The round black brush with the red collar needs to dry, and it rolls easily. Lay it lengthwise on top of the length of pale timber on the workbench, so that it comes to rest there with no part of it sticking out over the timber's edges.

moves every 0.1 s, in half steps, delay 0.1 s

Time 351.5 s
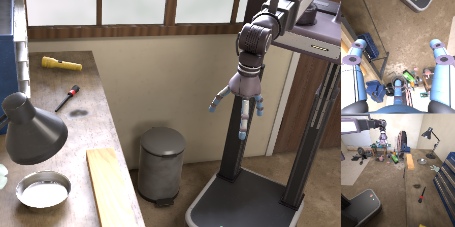C533 R564672522500600500587500451142t500418647i571541647m429541647e575611544

hold
R490500507t500506500i495497500m505497500
R475500518500498500500t500512500i490494500m510494500
R454500534t500511500i490494500m510494500
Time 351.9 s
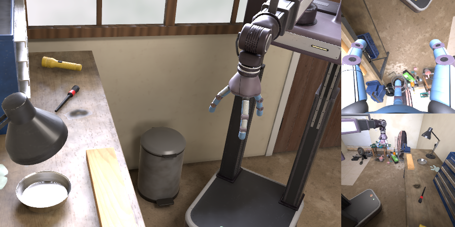C533 R563672522500600500587500451142t500420647i569540647m431540647e575611544

R430500549500496500500t500509499i491495499m509495499
R405500567500494500500t500506500i491495500m509495500
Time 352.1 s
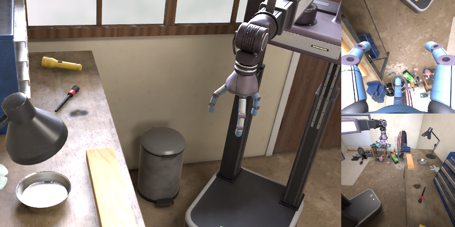C533 R561672524500600500588500452126t500429647i561535647m439535647e572611546

R380500585500494500500t500505500i490495500m510495500
R364500596500492500500t500506500i490494500m510494500
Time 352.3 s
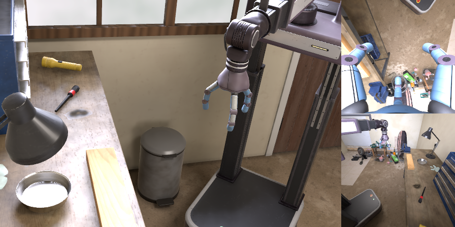C533 R554672528500600500588500453115t500433647i556532647m444532647e567611550

R356500604500492500500t500507500i490494500m510494500
R352500606501492502500t500508500i490494500m510494500
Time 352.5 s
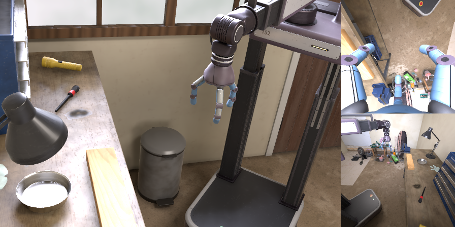C533 R544672536501600500589499454103t500437647i550529647m450529647e559611556

R352500606501492502500t500508500i490494500m510494500
R351500607501492502500t500508500i490494500m510494500
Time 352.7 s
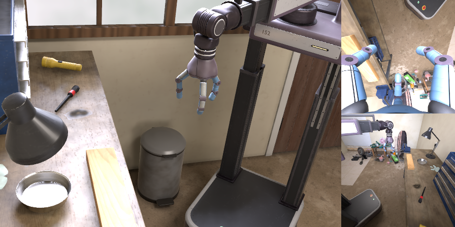C533 R533672544501600500590499457091t500442647i544526647m456526647e549611562

R351500607501492502500t500508500i490494500m510494500
R351500607501492502500t500508500i489494500m511494500
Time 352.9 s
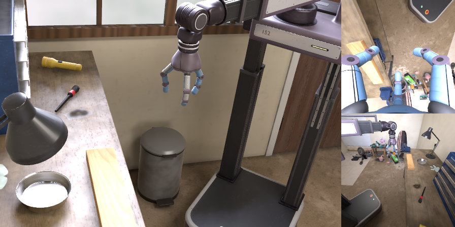C533 R521672552501600499591499458078t500447647i538522647m462522647e539611569

R352500606501492502500t500511500i495497500m505497500
R352500606501492502500t500512500i495497500m505497500
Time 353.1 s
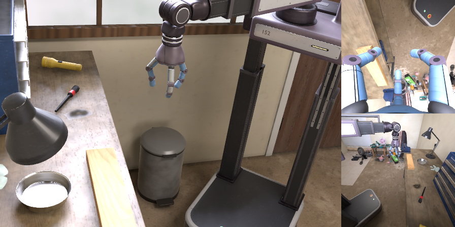C533 R509672560500600499592499460066t500452647i532519647m468519647e529611575

R352500606503492501500t500512500
R351500607503492501500t500503499i494496498m506496498
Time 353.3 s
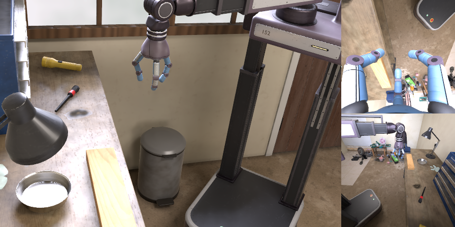C533 R498672568500600499593499463056t500459647i529517647m471517647e519611581

R351500607502492499500t500514496i480489492m520488492
R351500607500492500500t500504500i500501500m500501500
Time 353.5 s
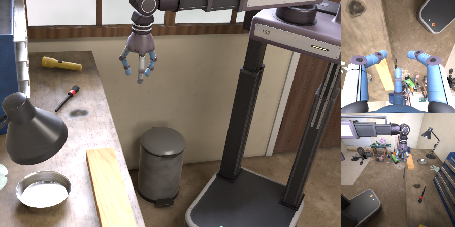C533 R486672577500600500594500465049t500465647i527515647m473515647e509611588

R352500606500492500500t500510498i492495497m508495497
R352500606501492502500t500497502i510505504m490506504
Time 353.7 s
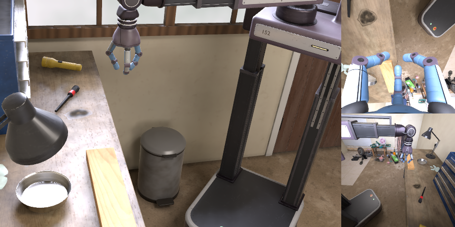C533 R475672585501600500594499467029t500472645i517510643m483510643e497611594

R352500606501492502500i507504502m493504502
R351500607501492502500
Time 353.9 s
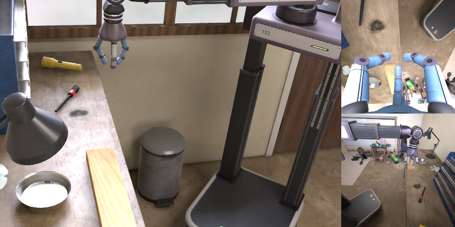C533 R463672593501600500595499469031t500473645i519511644m481511644e486611601

R351500607501492502500
R361500600
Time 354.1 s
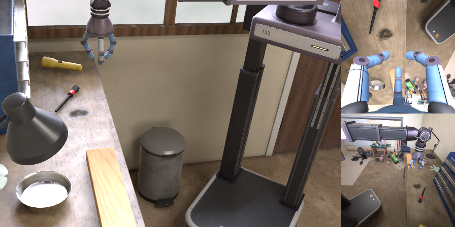C533 R451672601500600500596499471044t500469647i525515646m475515646e475611607

R376500589501494502500
R399500574500494500500
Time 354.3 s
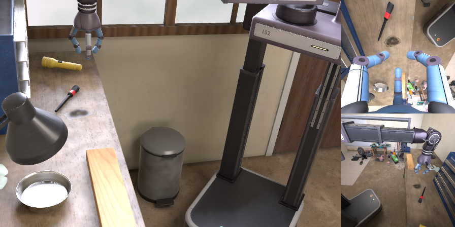C533 R440672609500600500596500473045t500469647i526515646m474515646e464611614

R422500557
R447500539
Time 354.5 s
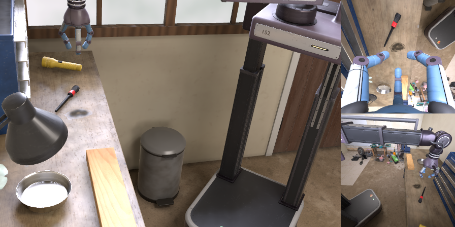C533 R431672616500600500597500474046t500469647i527516646m473515646e456611619

hold
hold
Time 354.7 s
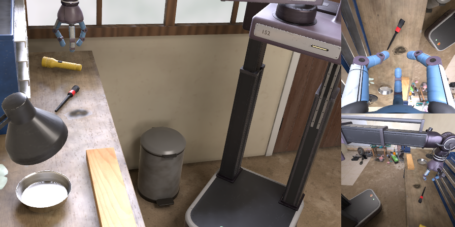C533 R426672620500600500597499475046t500469647i527516646m473515646e451611623

hold
R498500501
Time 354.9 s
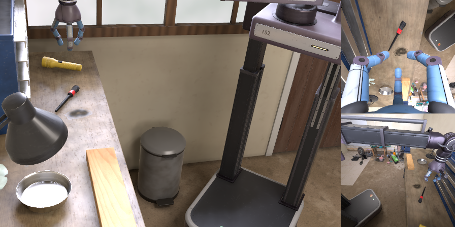C533 R425672621500600500597499475046t500469647i527516646m473515646e449611624

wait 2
R500504500
R500512500e502512499
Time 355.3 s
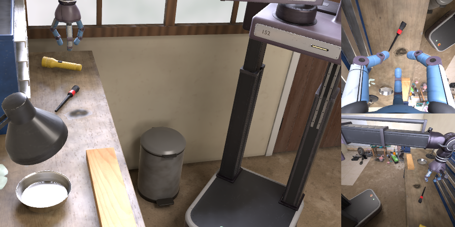C533 R424672621500600500597500475046t500469647i527516646m473515646e449611624

R500526500e502526499
R500542500e501540497
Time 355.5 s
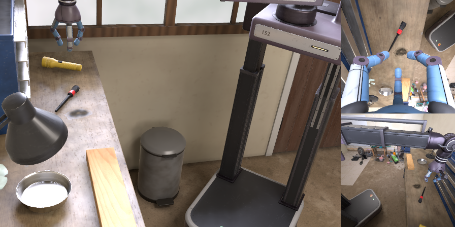C533 R424673621500600500597500475046t500469647i527516646m473515646e449611624

R500556500e501552497
R500570500e501560497
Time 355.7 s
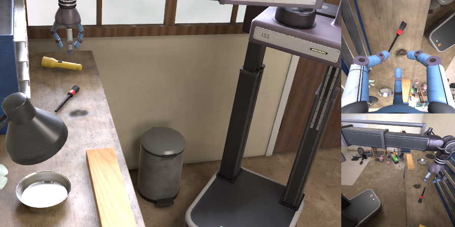C533 R424676621500600500597500475046t500469647i527516646m473515646e449614624

R500576500e502562499
R500574500e502562499
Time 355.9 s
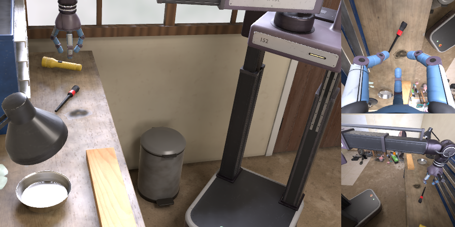C533 R424681621500600500597500475046t500469647i527516646m473515646e449619624

R500576500e502562499
R500574500e502562499
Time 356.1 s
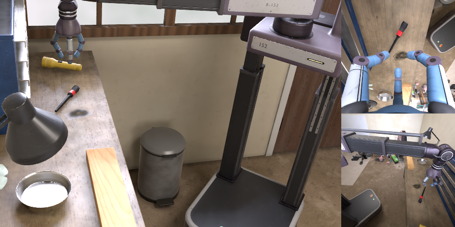C533 R424686621500600500597500475046t500469647i527516646m473515646e449624624

R500576500e502562499
R500574500e502562499
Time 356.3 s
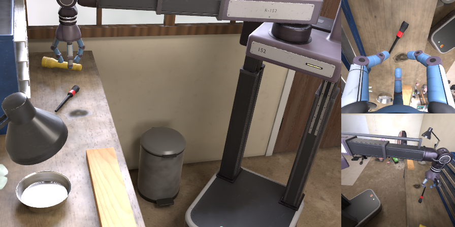C533 R424691621500600500597500475046t500469647i527516646m473515646e449629624

R502576499e502562499
R502576499e501562497
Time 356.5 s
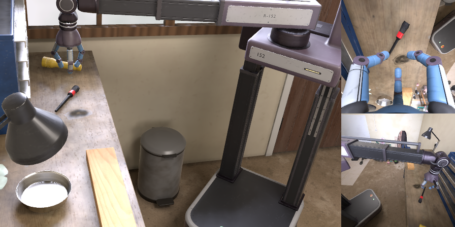C533 R424696621500600500597500475046t500469647i527516646m473515646e449634624

R500576500e501562497
R500576500e499562498
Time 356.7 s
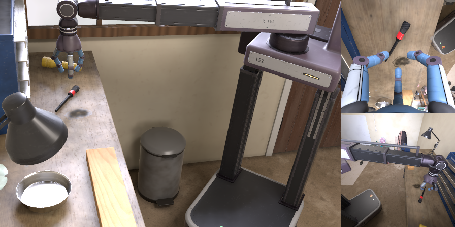C533 R424701621500600500597500475046t500469647i527516646m473515646e449639624

R500576500e499562498
R500570500e500562500
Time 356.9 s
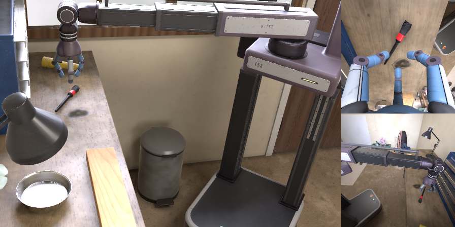C533 R424706621500600500597500475046t500469647i527516646m473515646e449644624

R500560500e502560499
R500544500e499544498
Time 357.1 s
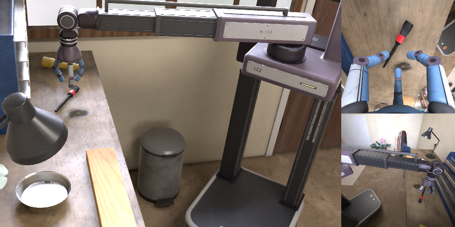C533 R424711621500600500597500475046t500469647i527516646m473515646e449649624

hold
R500510500
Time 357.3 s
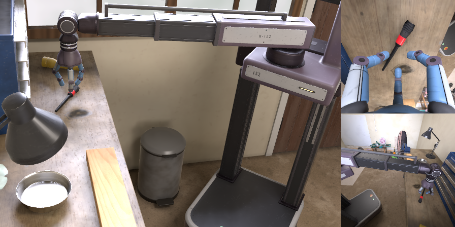C533 R424715621500600500597500475046t500469647i527516646m473515646e449653624

hold
hold
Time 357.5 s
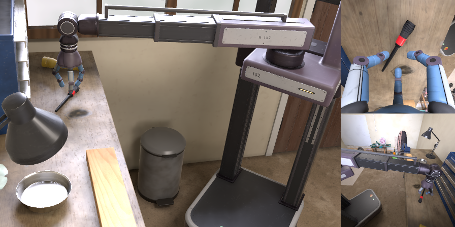C533 R424716621500600500597500475046t500469647i527516646m473515646e449654624

hold
R497500493
R492500486
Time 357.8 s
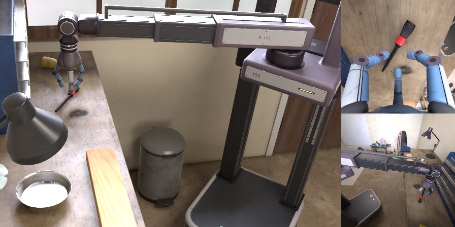C533 R424716621500600500597500475046t500469647i527516646m473515646e449654624

R489500481
R488500479
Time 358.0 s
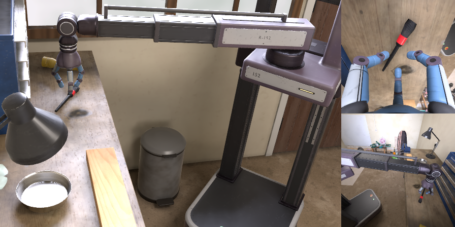C533 R424716620500600500597500475046t500469647i527516646m473515646e449654623

hold
R494500492
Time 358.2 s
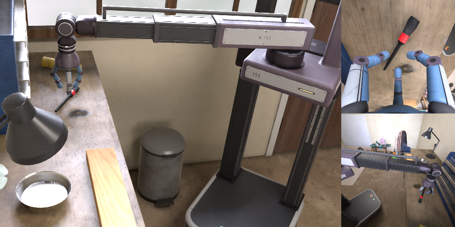C533 R423716618500600500597500475046t500469647i527516646m473515646e448654622

hold
hold
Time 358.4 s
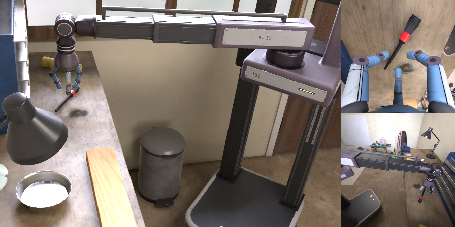C533 R422716617500600500597500475046t500469647i527516646m473515646e447654621

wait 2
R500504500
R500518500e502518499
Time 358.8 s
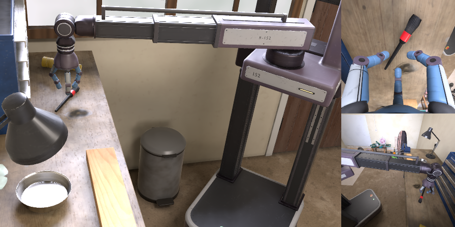C533 R422716617500600500597500475046t500469647i527516646m473515646e447654621

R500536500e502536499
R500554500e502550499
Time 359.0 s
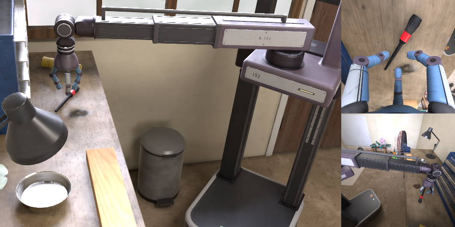C533 R422717617500600500597500475046t500469647i527516646m473515646e447655621

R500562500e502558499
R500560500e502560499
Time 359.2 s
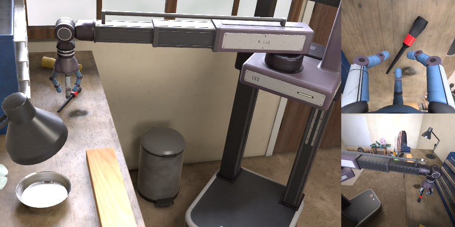C533 R422721617500600500597500475046t500469647i527516646m473515646e447658621

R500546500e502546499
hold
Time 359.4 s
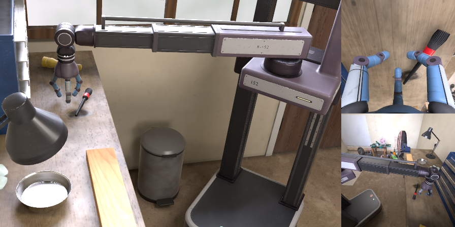C533 R422726617500600500597500475046t500469647i527516646m473515646e447663621

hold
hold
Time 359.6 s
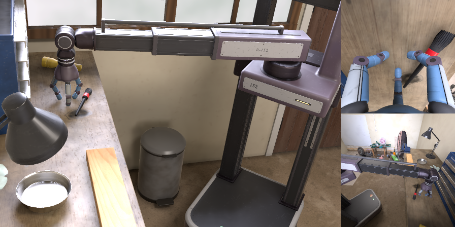C533 R422728617500600500597500475046t500469647i527516646m473515646e447666621

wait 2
R500492500e502492499
R500476500e502476499
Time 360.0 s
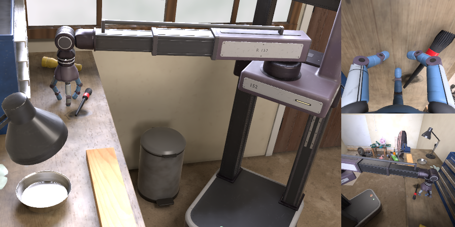C533 R422728617500600500597500475046t500469647i527516646m473515646e447667621

R500456500e502460499
R500440500e502446499
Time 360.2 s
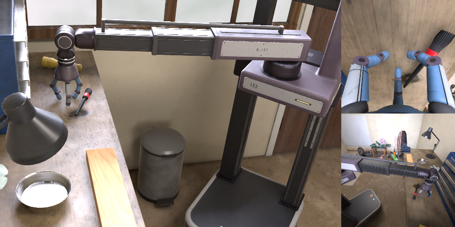C533 R422727617500600500597500475046t500469647i527516646m473515646e447666621

R500436500e502440499
R500444500e502444499
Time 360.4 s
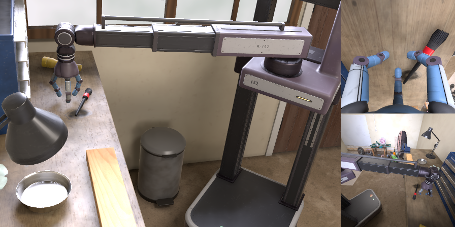C533 R422723617500600500597500475046t500469647i527516646m473515646e447662621

R500462500e502462499
hold
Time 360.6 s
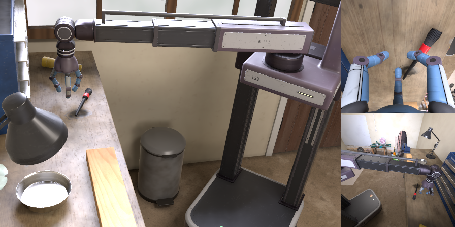C533 R422718617500600500597500475046t500469647i527516646m473515646e447657621

hold
hold
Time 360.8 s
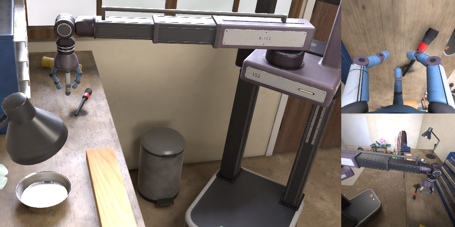C533 R422716617500600500597500475046t500469647i527516646m473515646e447655621

hold
R516500497500496500500
R536500493500492500500
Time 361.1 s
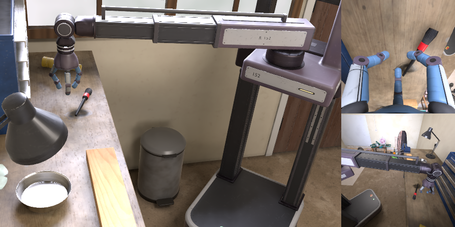C533 R422716617500600500597500475046t500469647i527516646m473515646e447654621

R562500487500486500500
R581500481500482500500
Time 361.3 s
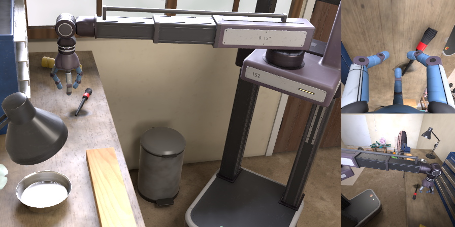C533 R424716617500600500597500477046t500469647i527516646m473515646e449654620

R581500481500480500500
R570500484500484500500
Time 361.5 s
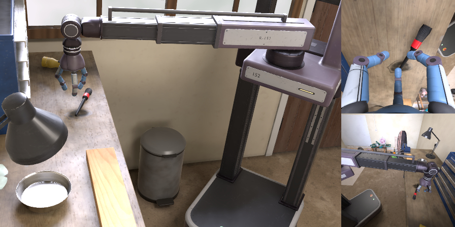C533 R430716616500600500598500481046t500469647i527516646m473515646e454654619

R544500491500488500500
R523500496
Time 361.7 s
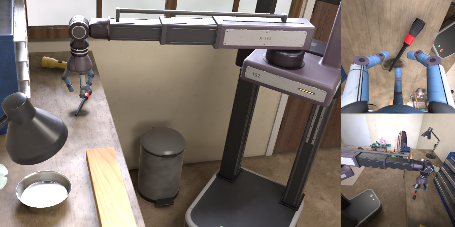C533 R436716614500600500599500486046t500469647i527516646m473515646e461654618

hold
R502500499500500500500
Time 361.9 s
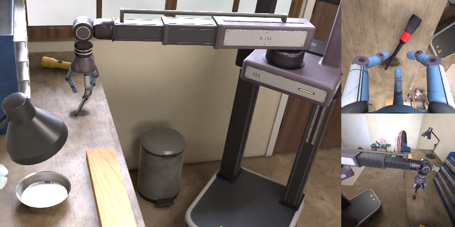C533 R439716614500600500599500488046t500469647i527516646m473515646e463654618

hold
hold
hold
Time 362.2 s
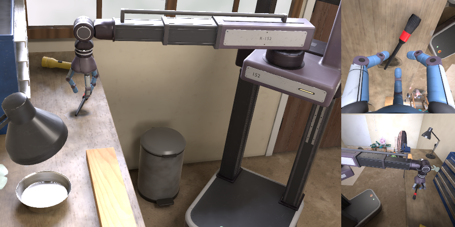C533 R439716614500600500599500489046t500469647i527516646m473515646e463654618

R500510500e500510500
R500526500e500526500
R500546500e500542500
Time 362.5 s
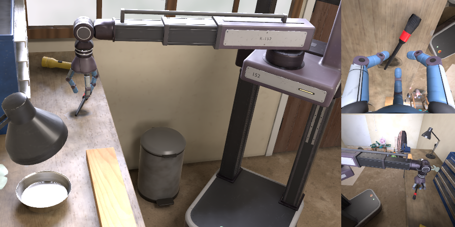C533 R439716614500600500599500489046t500469647i527516646m473515646e463655618

R500560500e500556500
R500562500e500560500
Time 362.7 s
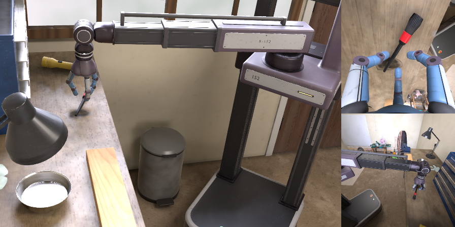C533 R439720614500600500599500488046t500469647i527516646m473515646e463657618

R500554500e500554500
R500536500
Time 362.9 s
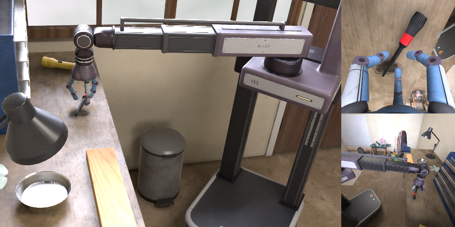C533 R439725614500600500599500488046t500469647i527516646m473515646e463662618

hold
hold
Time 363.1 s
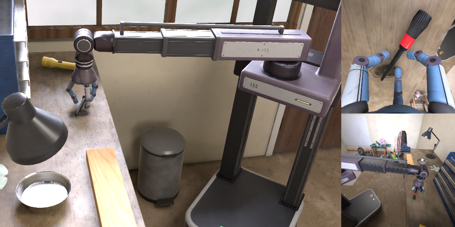C533 R439728614500600500599500488046t500469647i527516646m473515646e463666618

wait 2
Rt500505500i496498500m504498500
hold
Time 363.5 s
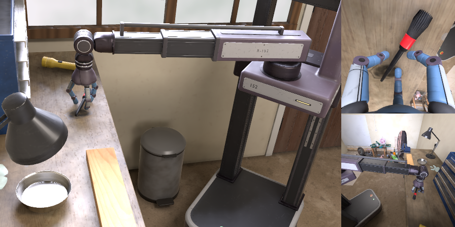C533 R439728614500600500599500488046t500469647i527516646m473515646e463667618

Rt500505500i496498500m504498500
Rt500505500i496498500m504498500
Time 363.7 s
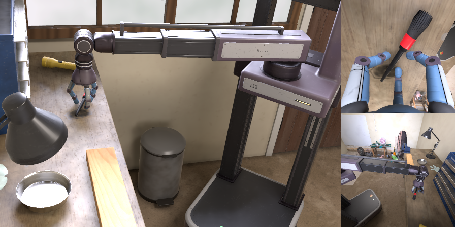C533 R439728614500600500599500488040t500473647i524514646m476514646e463667618

Rt500505500i496498500m504498500
Rt500505500i496498500m504498500
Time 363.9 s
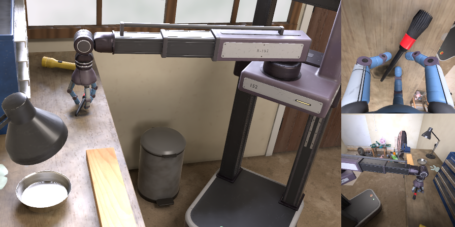C533 R439728614500600500599500488035t500475647i522513646m478513646e463667618

Rt500505500i496497500m504498500
Rt500505500i496497500m504498500
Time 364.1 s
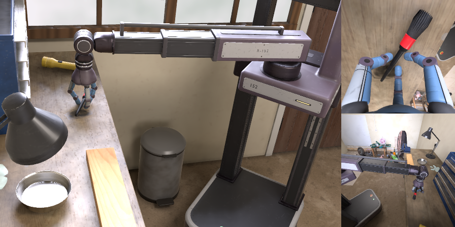C533 R439728614500600500599500488029t500479647i520512646m480512646e463667618

Rt500505500i496497500m504497500
Rt500505500i496498500m504497500
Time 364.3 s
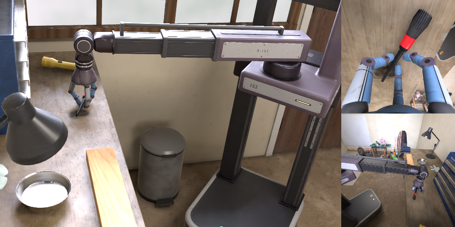C533 R439728614500600500599500488023t500482647i518510646m482511646e463667618

Rt500505500i496498500m504497500
Rt500500499i496498500m504497500
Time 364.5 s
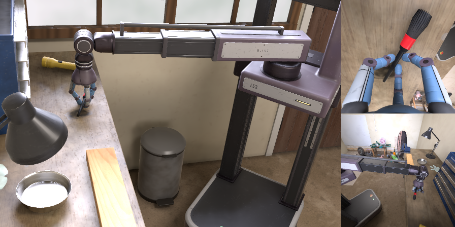C533 R439728614500600500599500489019t500484647i515509646m484510647e463667618

Rt500499499i500499500m505497499
Ri501500500m506496499
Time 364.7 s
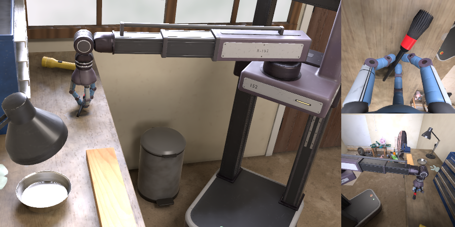C533 R439728614500600500599500489016t500484648i514508647m486509647e463667618

hold
Rt500503499i497498499m502498499
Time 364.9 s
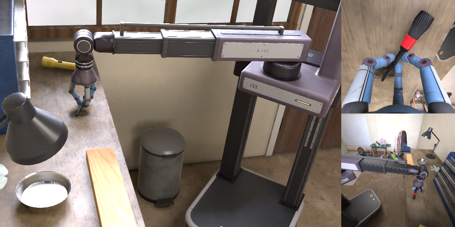C533 R439728614500600500599500489015t500483647i514508647m488507647e463667618

Rt500510496i489493495m508494495
Rt500515492i482490489m515490489
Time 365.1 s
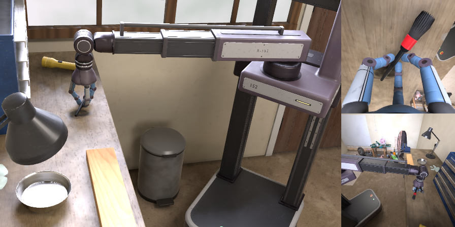C533 R439728614500600500599500489014t500483647i514508647m490507647e463667618

Rt500517491i483489488m518488487
Ri486489490
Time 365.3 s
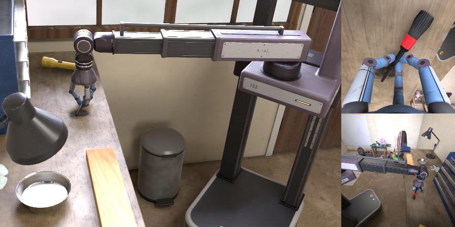C533 R439728614500600500599500488007t500484646i507506644m493506645e463667618

Ri488490491
Rm514489490
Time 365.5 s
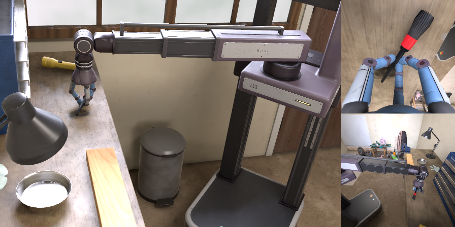C533 R439728614500600500599500489005t500485646i506506643m494506644e463667618

Rt500516492
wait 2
R500496500
R500484500e500484500
R500466500e500466500
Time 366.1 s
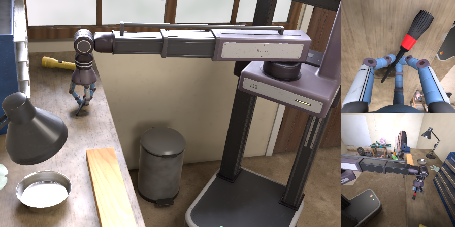C533 R439728614500600500599500488005t500485646i506506643m494506644e463667618

R500446500i488489492m513488490e500452500
R500432500e500442500
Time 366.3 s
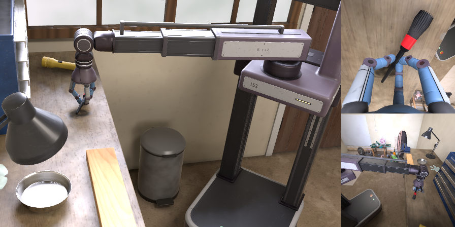C533 R439726614500600500599500489005t500485646i506506643m494506644e463665618

R500424500e500438500
R500426500e500438500
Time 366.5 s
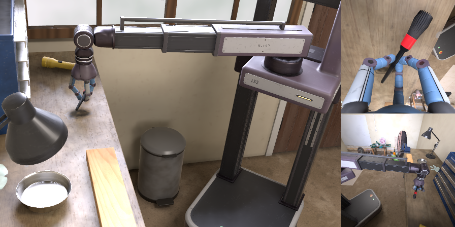C533 R439722614500600500599500489005t500485646i506506644m494506644e463660618

R500436500e500438500
R500454500e500454500
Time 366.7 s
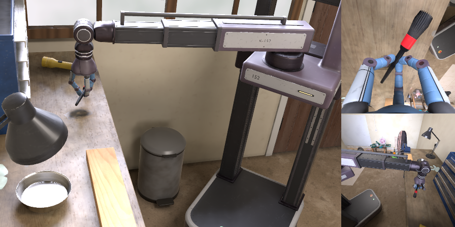C533 R439717614500600500599500488005t500485646i506506644m494506644e463655618

hold
hold
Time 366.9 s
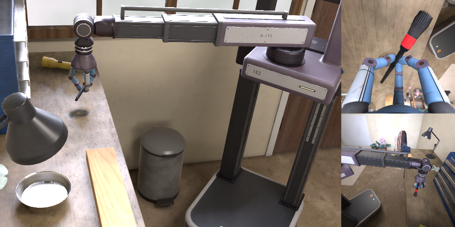C533 R439712614500600500599500488005t500485646i506506644m494506644e463651618

hold
hold
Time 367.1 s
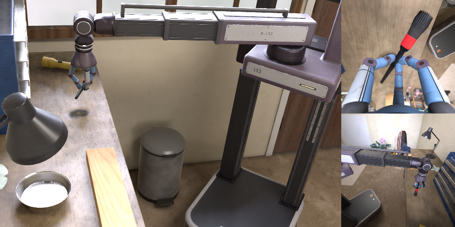C533 R439711614500600500599500488005t500485646i506506644m494506644e463650618

R505500487500498500500t500517491i489489491m512487490
R510500469
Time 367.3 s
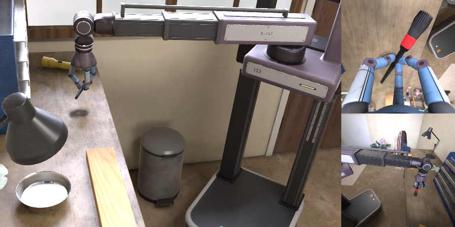C533 R439711614500600500599500489005t500485646i506506644m494506644e463650618

R518500443500494500500t500516492i487490490m515489489
R525500423500492500500
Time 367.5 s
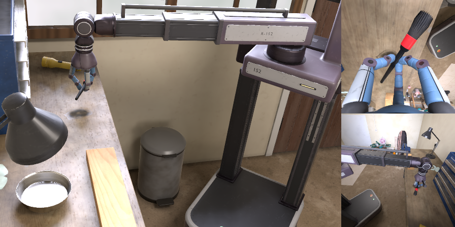C533 R440711612500600500599500489005t500484646i506506644m494505644e464650617

R533500397500490500500
R538500380500490500500
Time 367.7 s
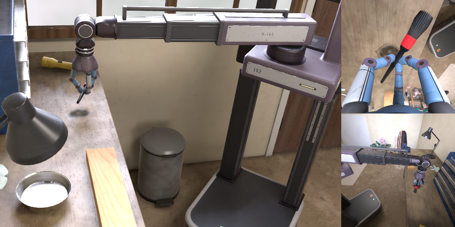C533 R441711605500600500600500492005t500484646i506506644m494506644e465650612

R543500367500488500500
R545500361500486500500
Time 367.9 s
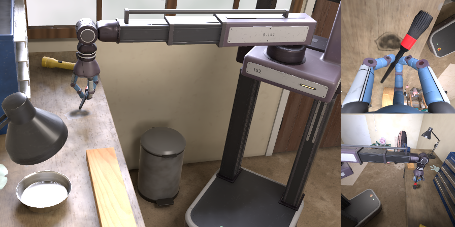C533 R444711596500600500600500494005t500484646i506506644m494506644e468650604

R546500359500486500500
R548500358500486500500
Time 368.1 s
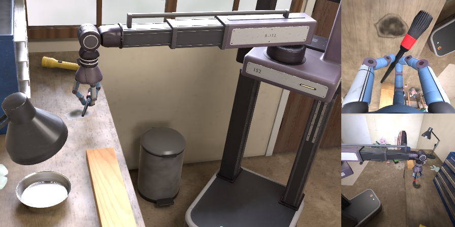C533 R448711585500600500600500498005t500484646i506506644m494506644e471650595

R547500356500486500500
R545500357500488500500
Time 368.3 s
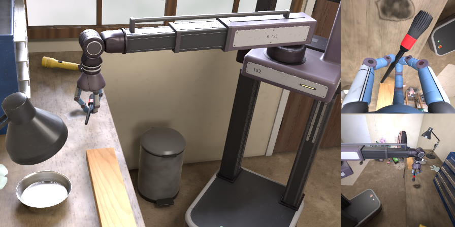C533 R452711574500600500600500502005t500484646i506506644m494506644e474650585

R545500357499488498500
R546500359499488498500
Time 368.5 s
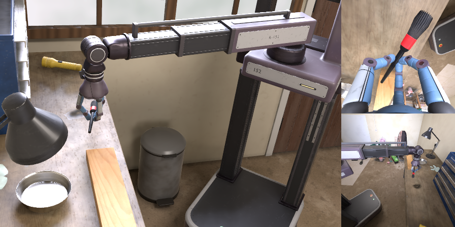C533 R455711563500600501600500505005t500484646i506506644m494506644e477650576

R546500359497486499500
R546500359498486501500
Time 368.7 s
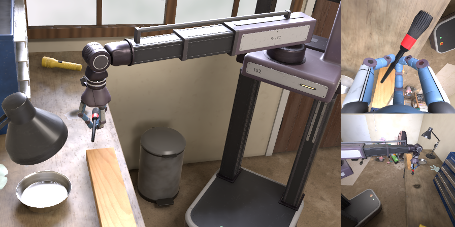C533 R459711552500600501600500509005t500484646i506506644m494506644e480650566

R546500359498486501500
R545500357500486500500
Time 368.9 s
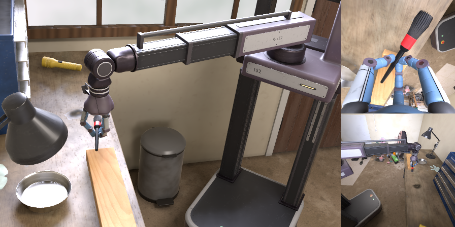C533 R462711541500600500599500512005t500484646i506506644m494506644e483650556

R546500359500486500500
R546500359500486500500
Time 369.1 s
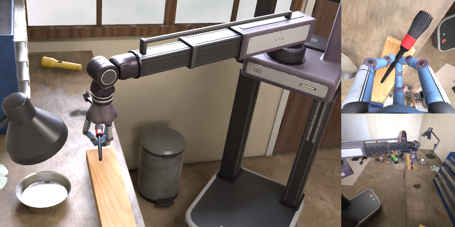C533 R466711530500600500599500516005t500484646i506506644m494506644e486650547

R546500359500488500500
R545500361500488500500
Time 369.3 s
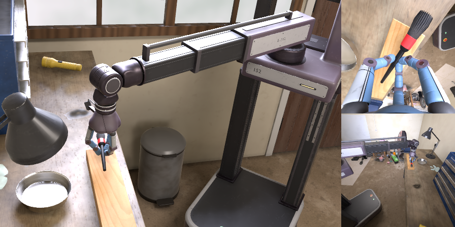C533 R469711519500600500598500520005t500484646i506506644m494506644e488650536

R541500372500488500500
R537500387499490498500
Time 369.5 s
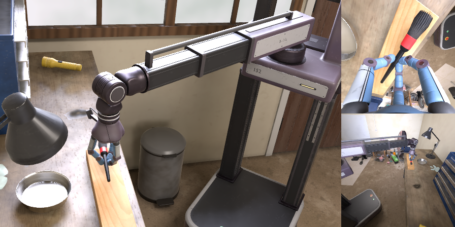C533 R473711508500600501597500523005t500484646i506506644m494506644e491650526

R528500411497492499500
R521500434497494499500
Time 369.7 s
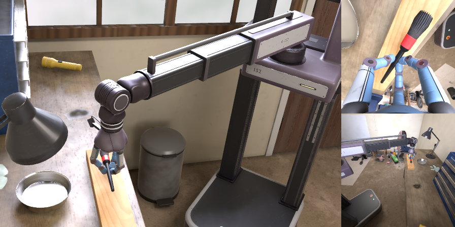C533 R476711499500600501597500526005t500484646i506506644m494506644e493650518

R514500459
hold
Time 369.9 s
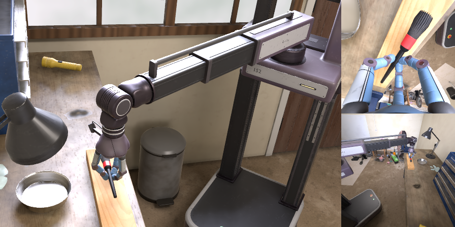C533 R477711494500600500596500527005t500484646i506506644m494506644e495650512

hold
hold
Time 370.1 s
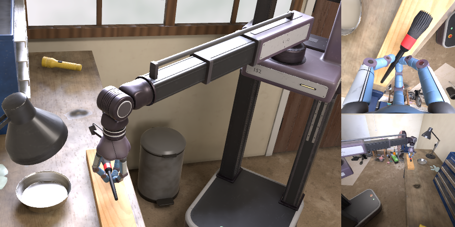C533 R478711492500600500596500528005t500484646i506506644m494506644e495650510

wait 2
R500510500e501510497
R500526500e501526497
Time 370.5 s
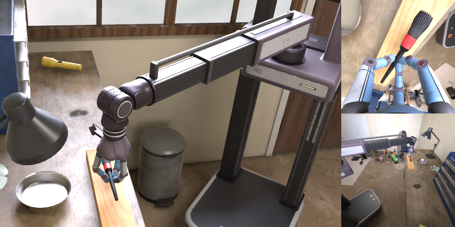C533 R478711492500600500596500528005t500484646i506506644m494506644e495650510

R500540500e501542497
R500546500e501546497
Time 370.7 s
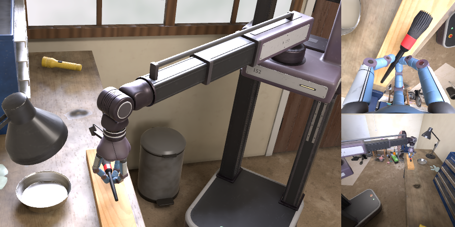C533 R478712492500600500596500528005t500484646i506506644m494506644e495651510

R500536500e501538497
hold
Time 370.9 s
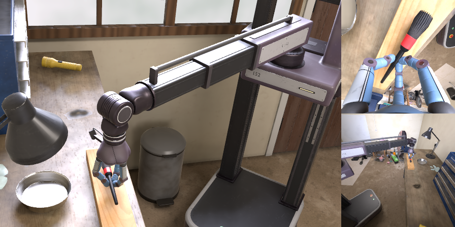C533 R478716492500600500596500528005t500484646i506506644m494506644e495654510

hold
hold
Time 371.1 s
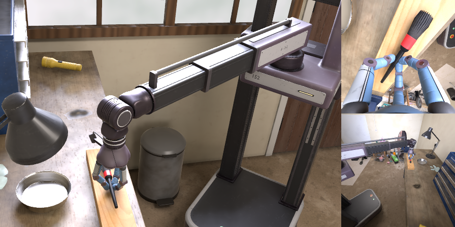C533 R478718492500600500596500528005t500484646i506506644m494506644e495657510

hold
Rm514490490
Rt500509495i495495495m506494494
Rt500495499i509503501m491503500
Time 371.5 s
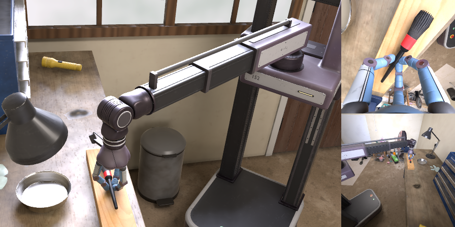C533 R478719492500600500596500528005t500484646i506506644m494506644e495657510

Rt500486500i520509503m480509502
Rt500485500i521510503m478510503
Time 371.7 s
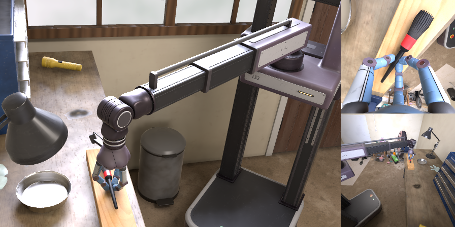C533 R478719492500600500596500528008t500483646i507506643m493506643e495657510

Rt500489501i515508502
Rt500496501i506503501m494503501
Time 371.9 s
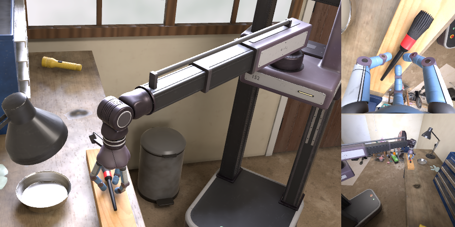C533 R478719492500600500596500528035t500473646i521512646m479512646e495657510

hold
hold
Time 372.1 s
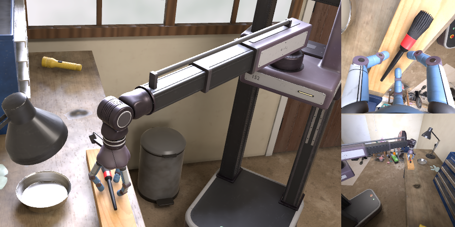C533 R478719492500600500596500528047t500469647i527516647m473516647e495657510

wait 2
R500492500e501492497
R500480500e499480498
R500462500e499464498
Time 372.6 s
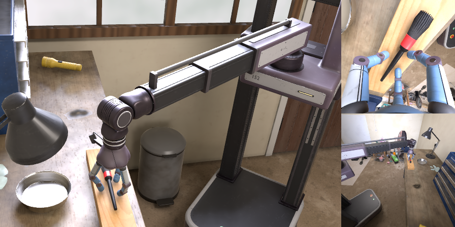C533 R478718492500600500596500528047t500469647i527516647m473515647e495657510

R500444500e499450498
R500428500e501442497
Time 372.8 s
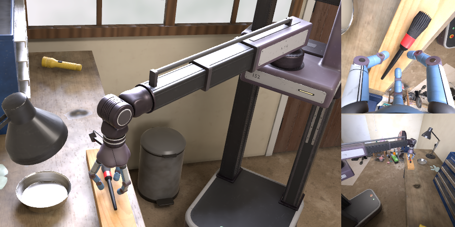C533 R478716492500600500596500528047t500469647i527516647m473515647e495655510

R500424500e501438497
R500424500e501438497
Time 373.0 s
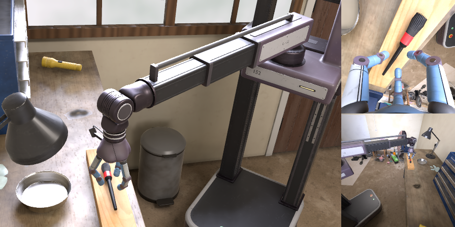C533 R478712492500600500596500528047t500469647i527515647m473515647e495650510

R500424500e501438497
R500426500e499438498
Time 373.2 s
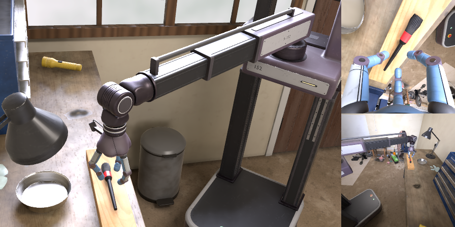C533 R478706492500600500596500528047t500469647i527516647m473515647e495643510

R500426500e499438498
R500424500e499438498
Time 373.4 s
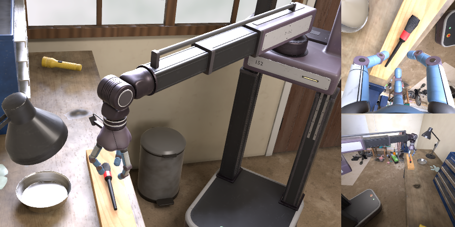C533 R478702492500600500596500528047t500469647i527515647m473515647e495640510

R500428500e499438498
R500438500e499438498
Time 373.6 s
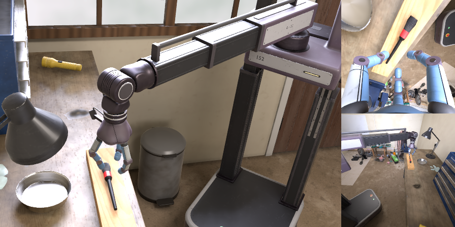C533 R478697492500600500596500528047t500469647i527516647m473515647e495635510

R500456500e499456498
hold
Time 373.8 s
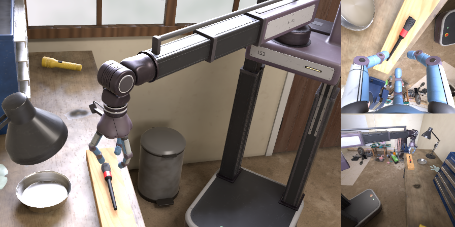C533 R478692492500600500596500528047t500469647i527516647m473515647e495630510

hold
hold
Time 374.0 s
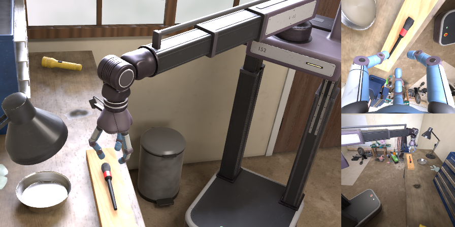C533 R478689492500600500596500528047t500469647i527516647m473515647e495627510

hold
hold
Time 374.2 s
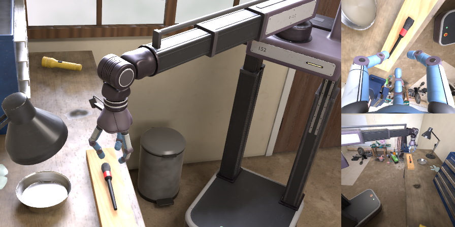C533 R478689492500600500596500528047t500469647i527515647m473515647e495627510

hold
hold
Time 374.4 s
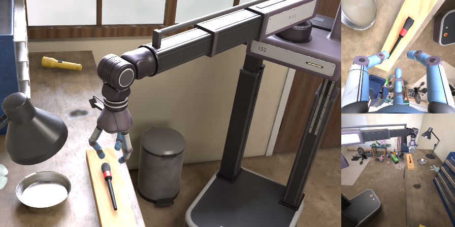C533 R478689492500600500596500528047t500469647i527516647m473515647e495627510

hold
hold
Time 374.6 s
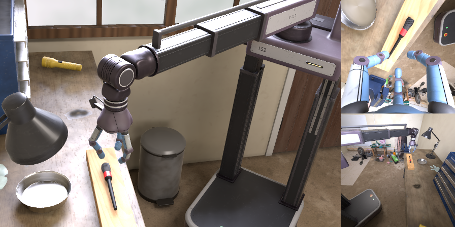C533 R478689492500600500596500528047t500469647i527515647m473515647e495627510

hold
hold
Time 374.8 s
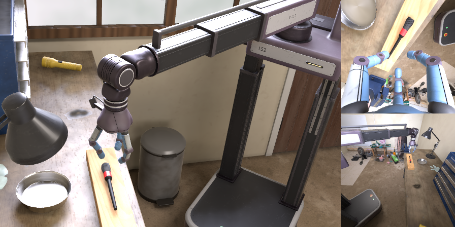C533 R478689492500600500596500528047t500469647i527515647m473515647e495627510

done
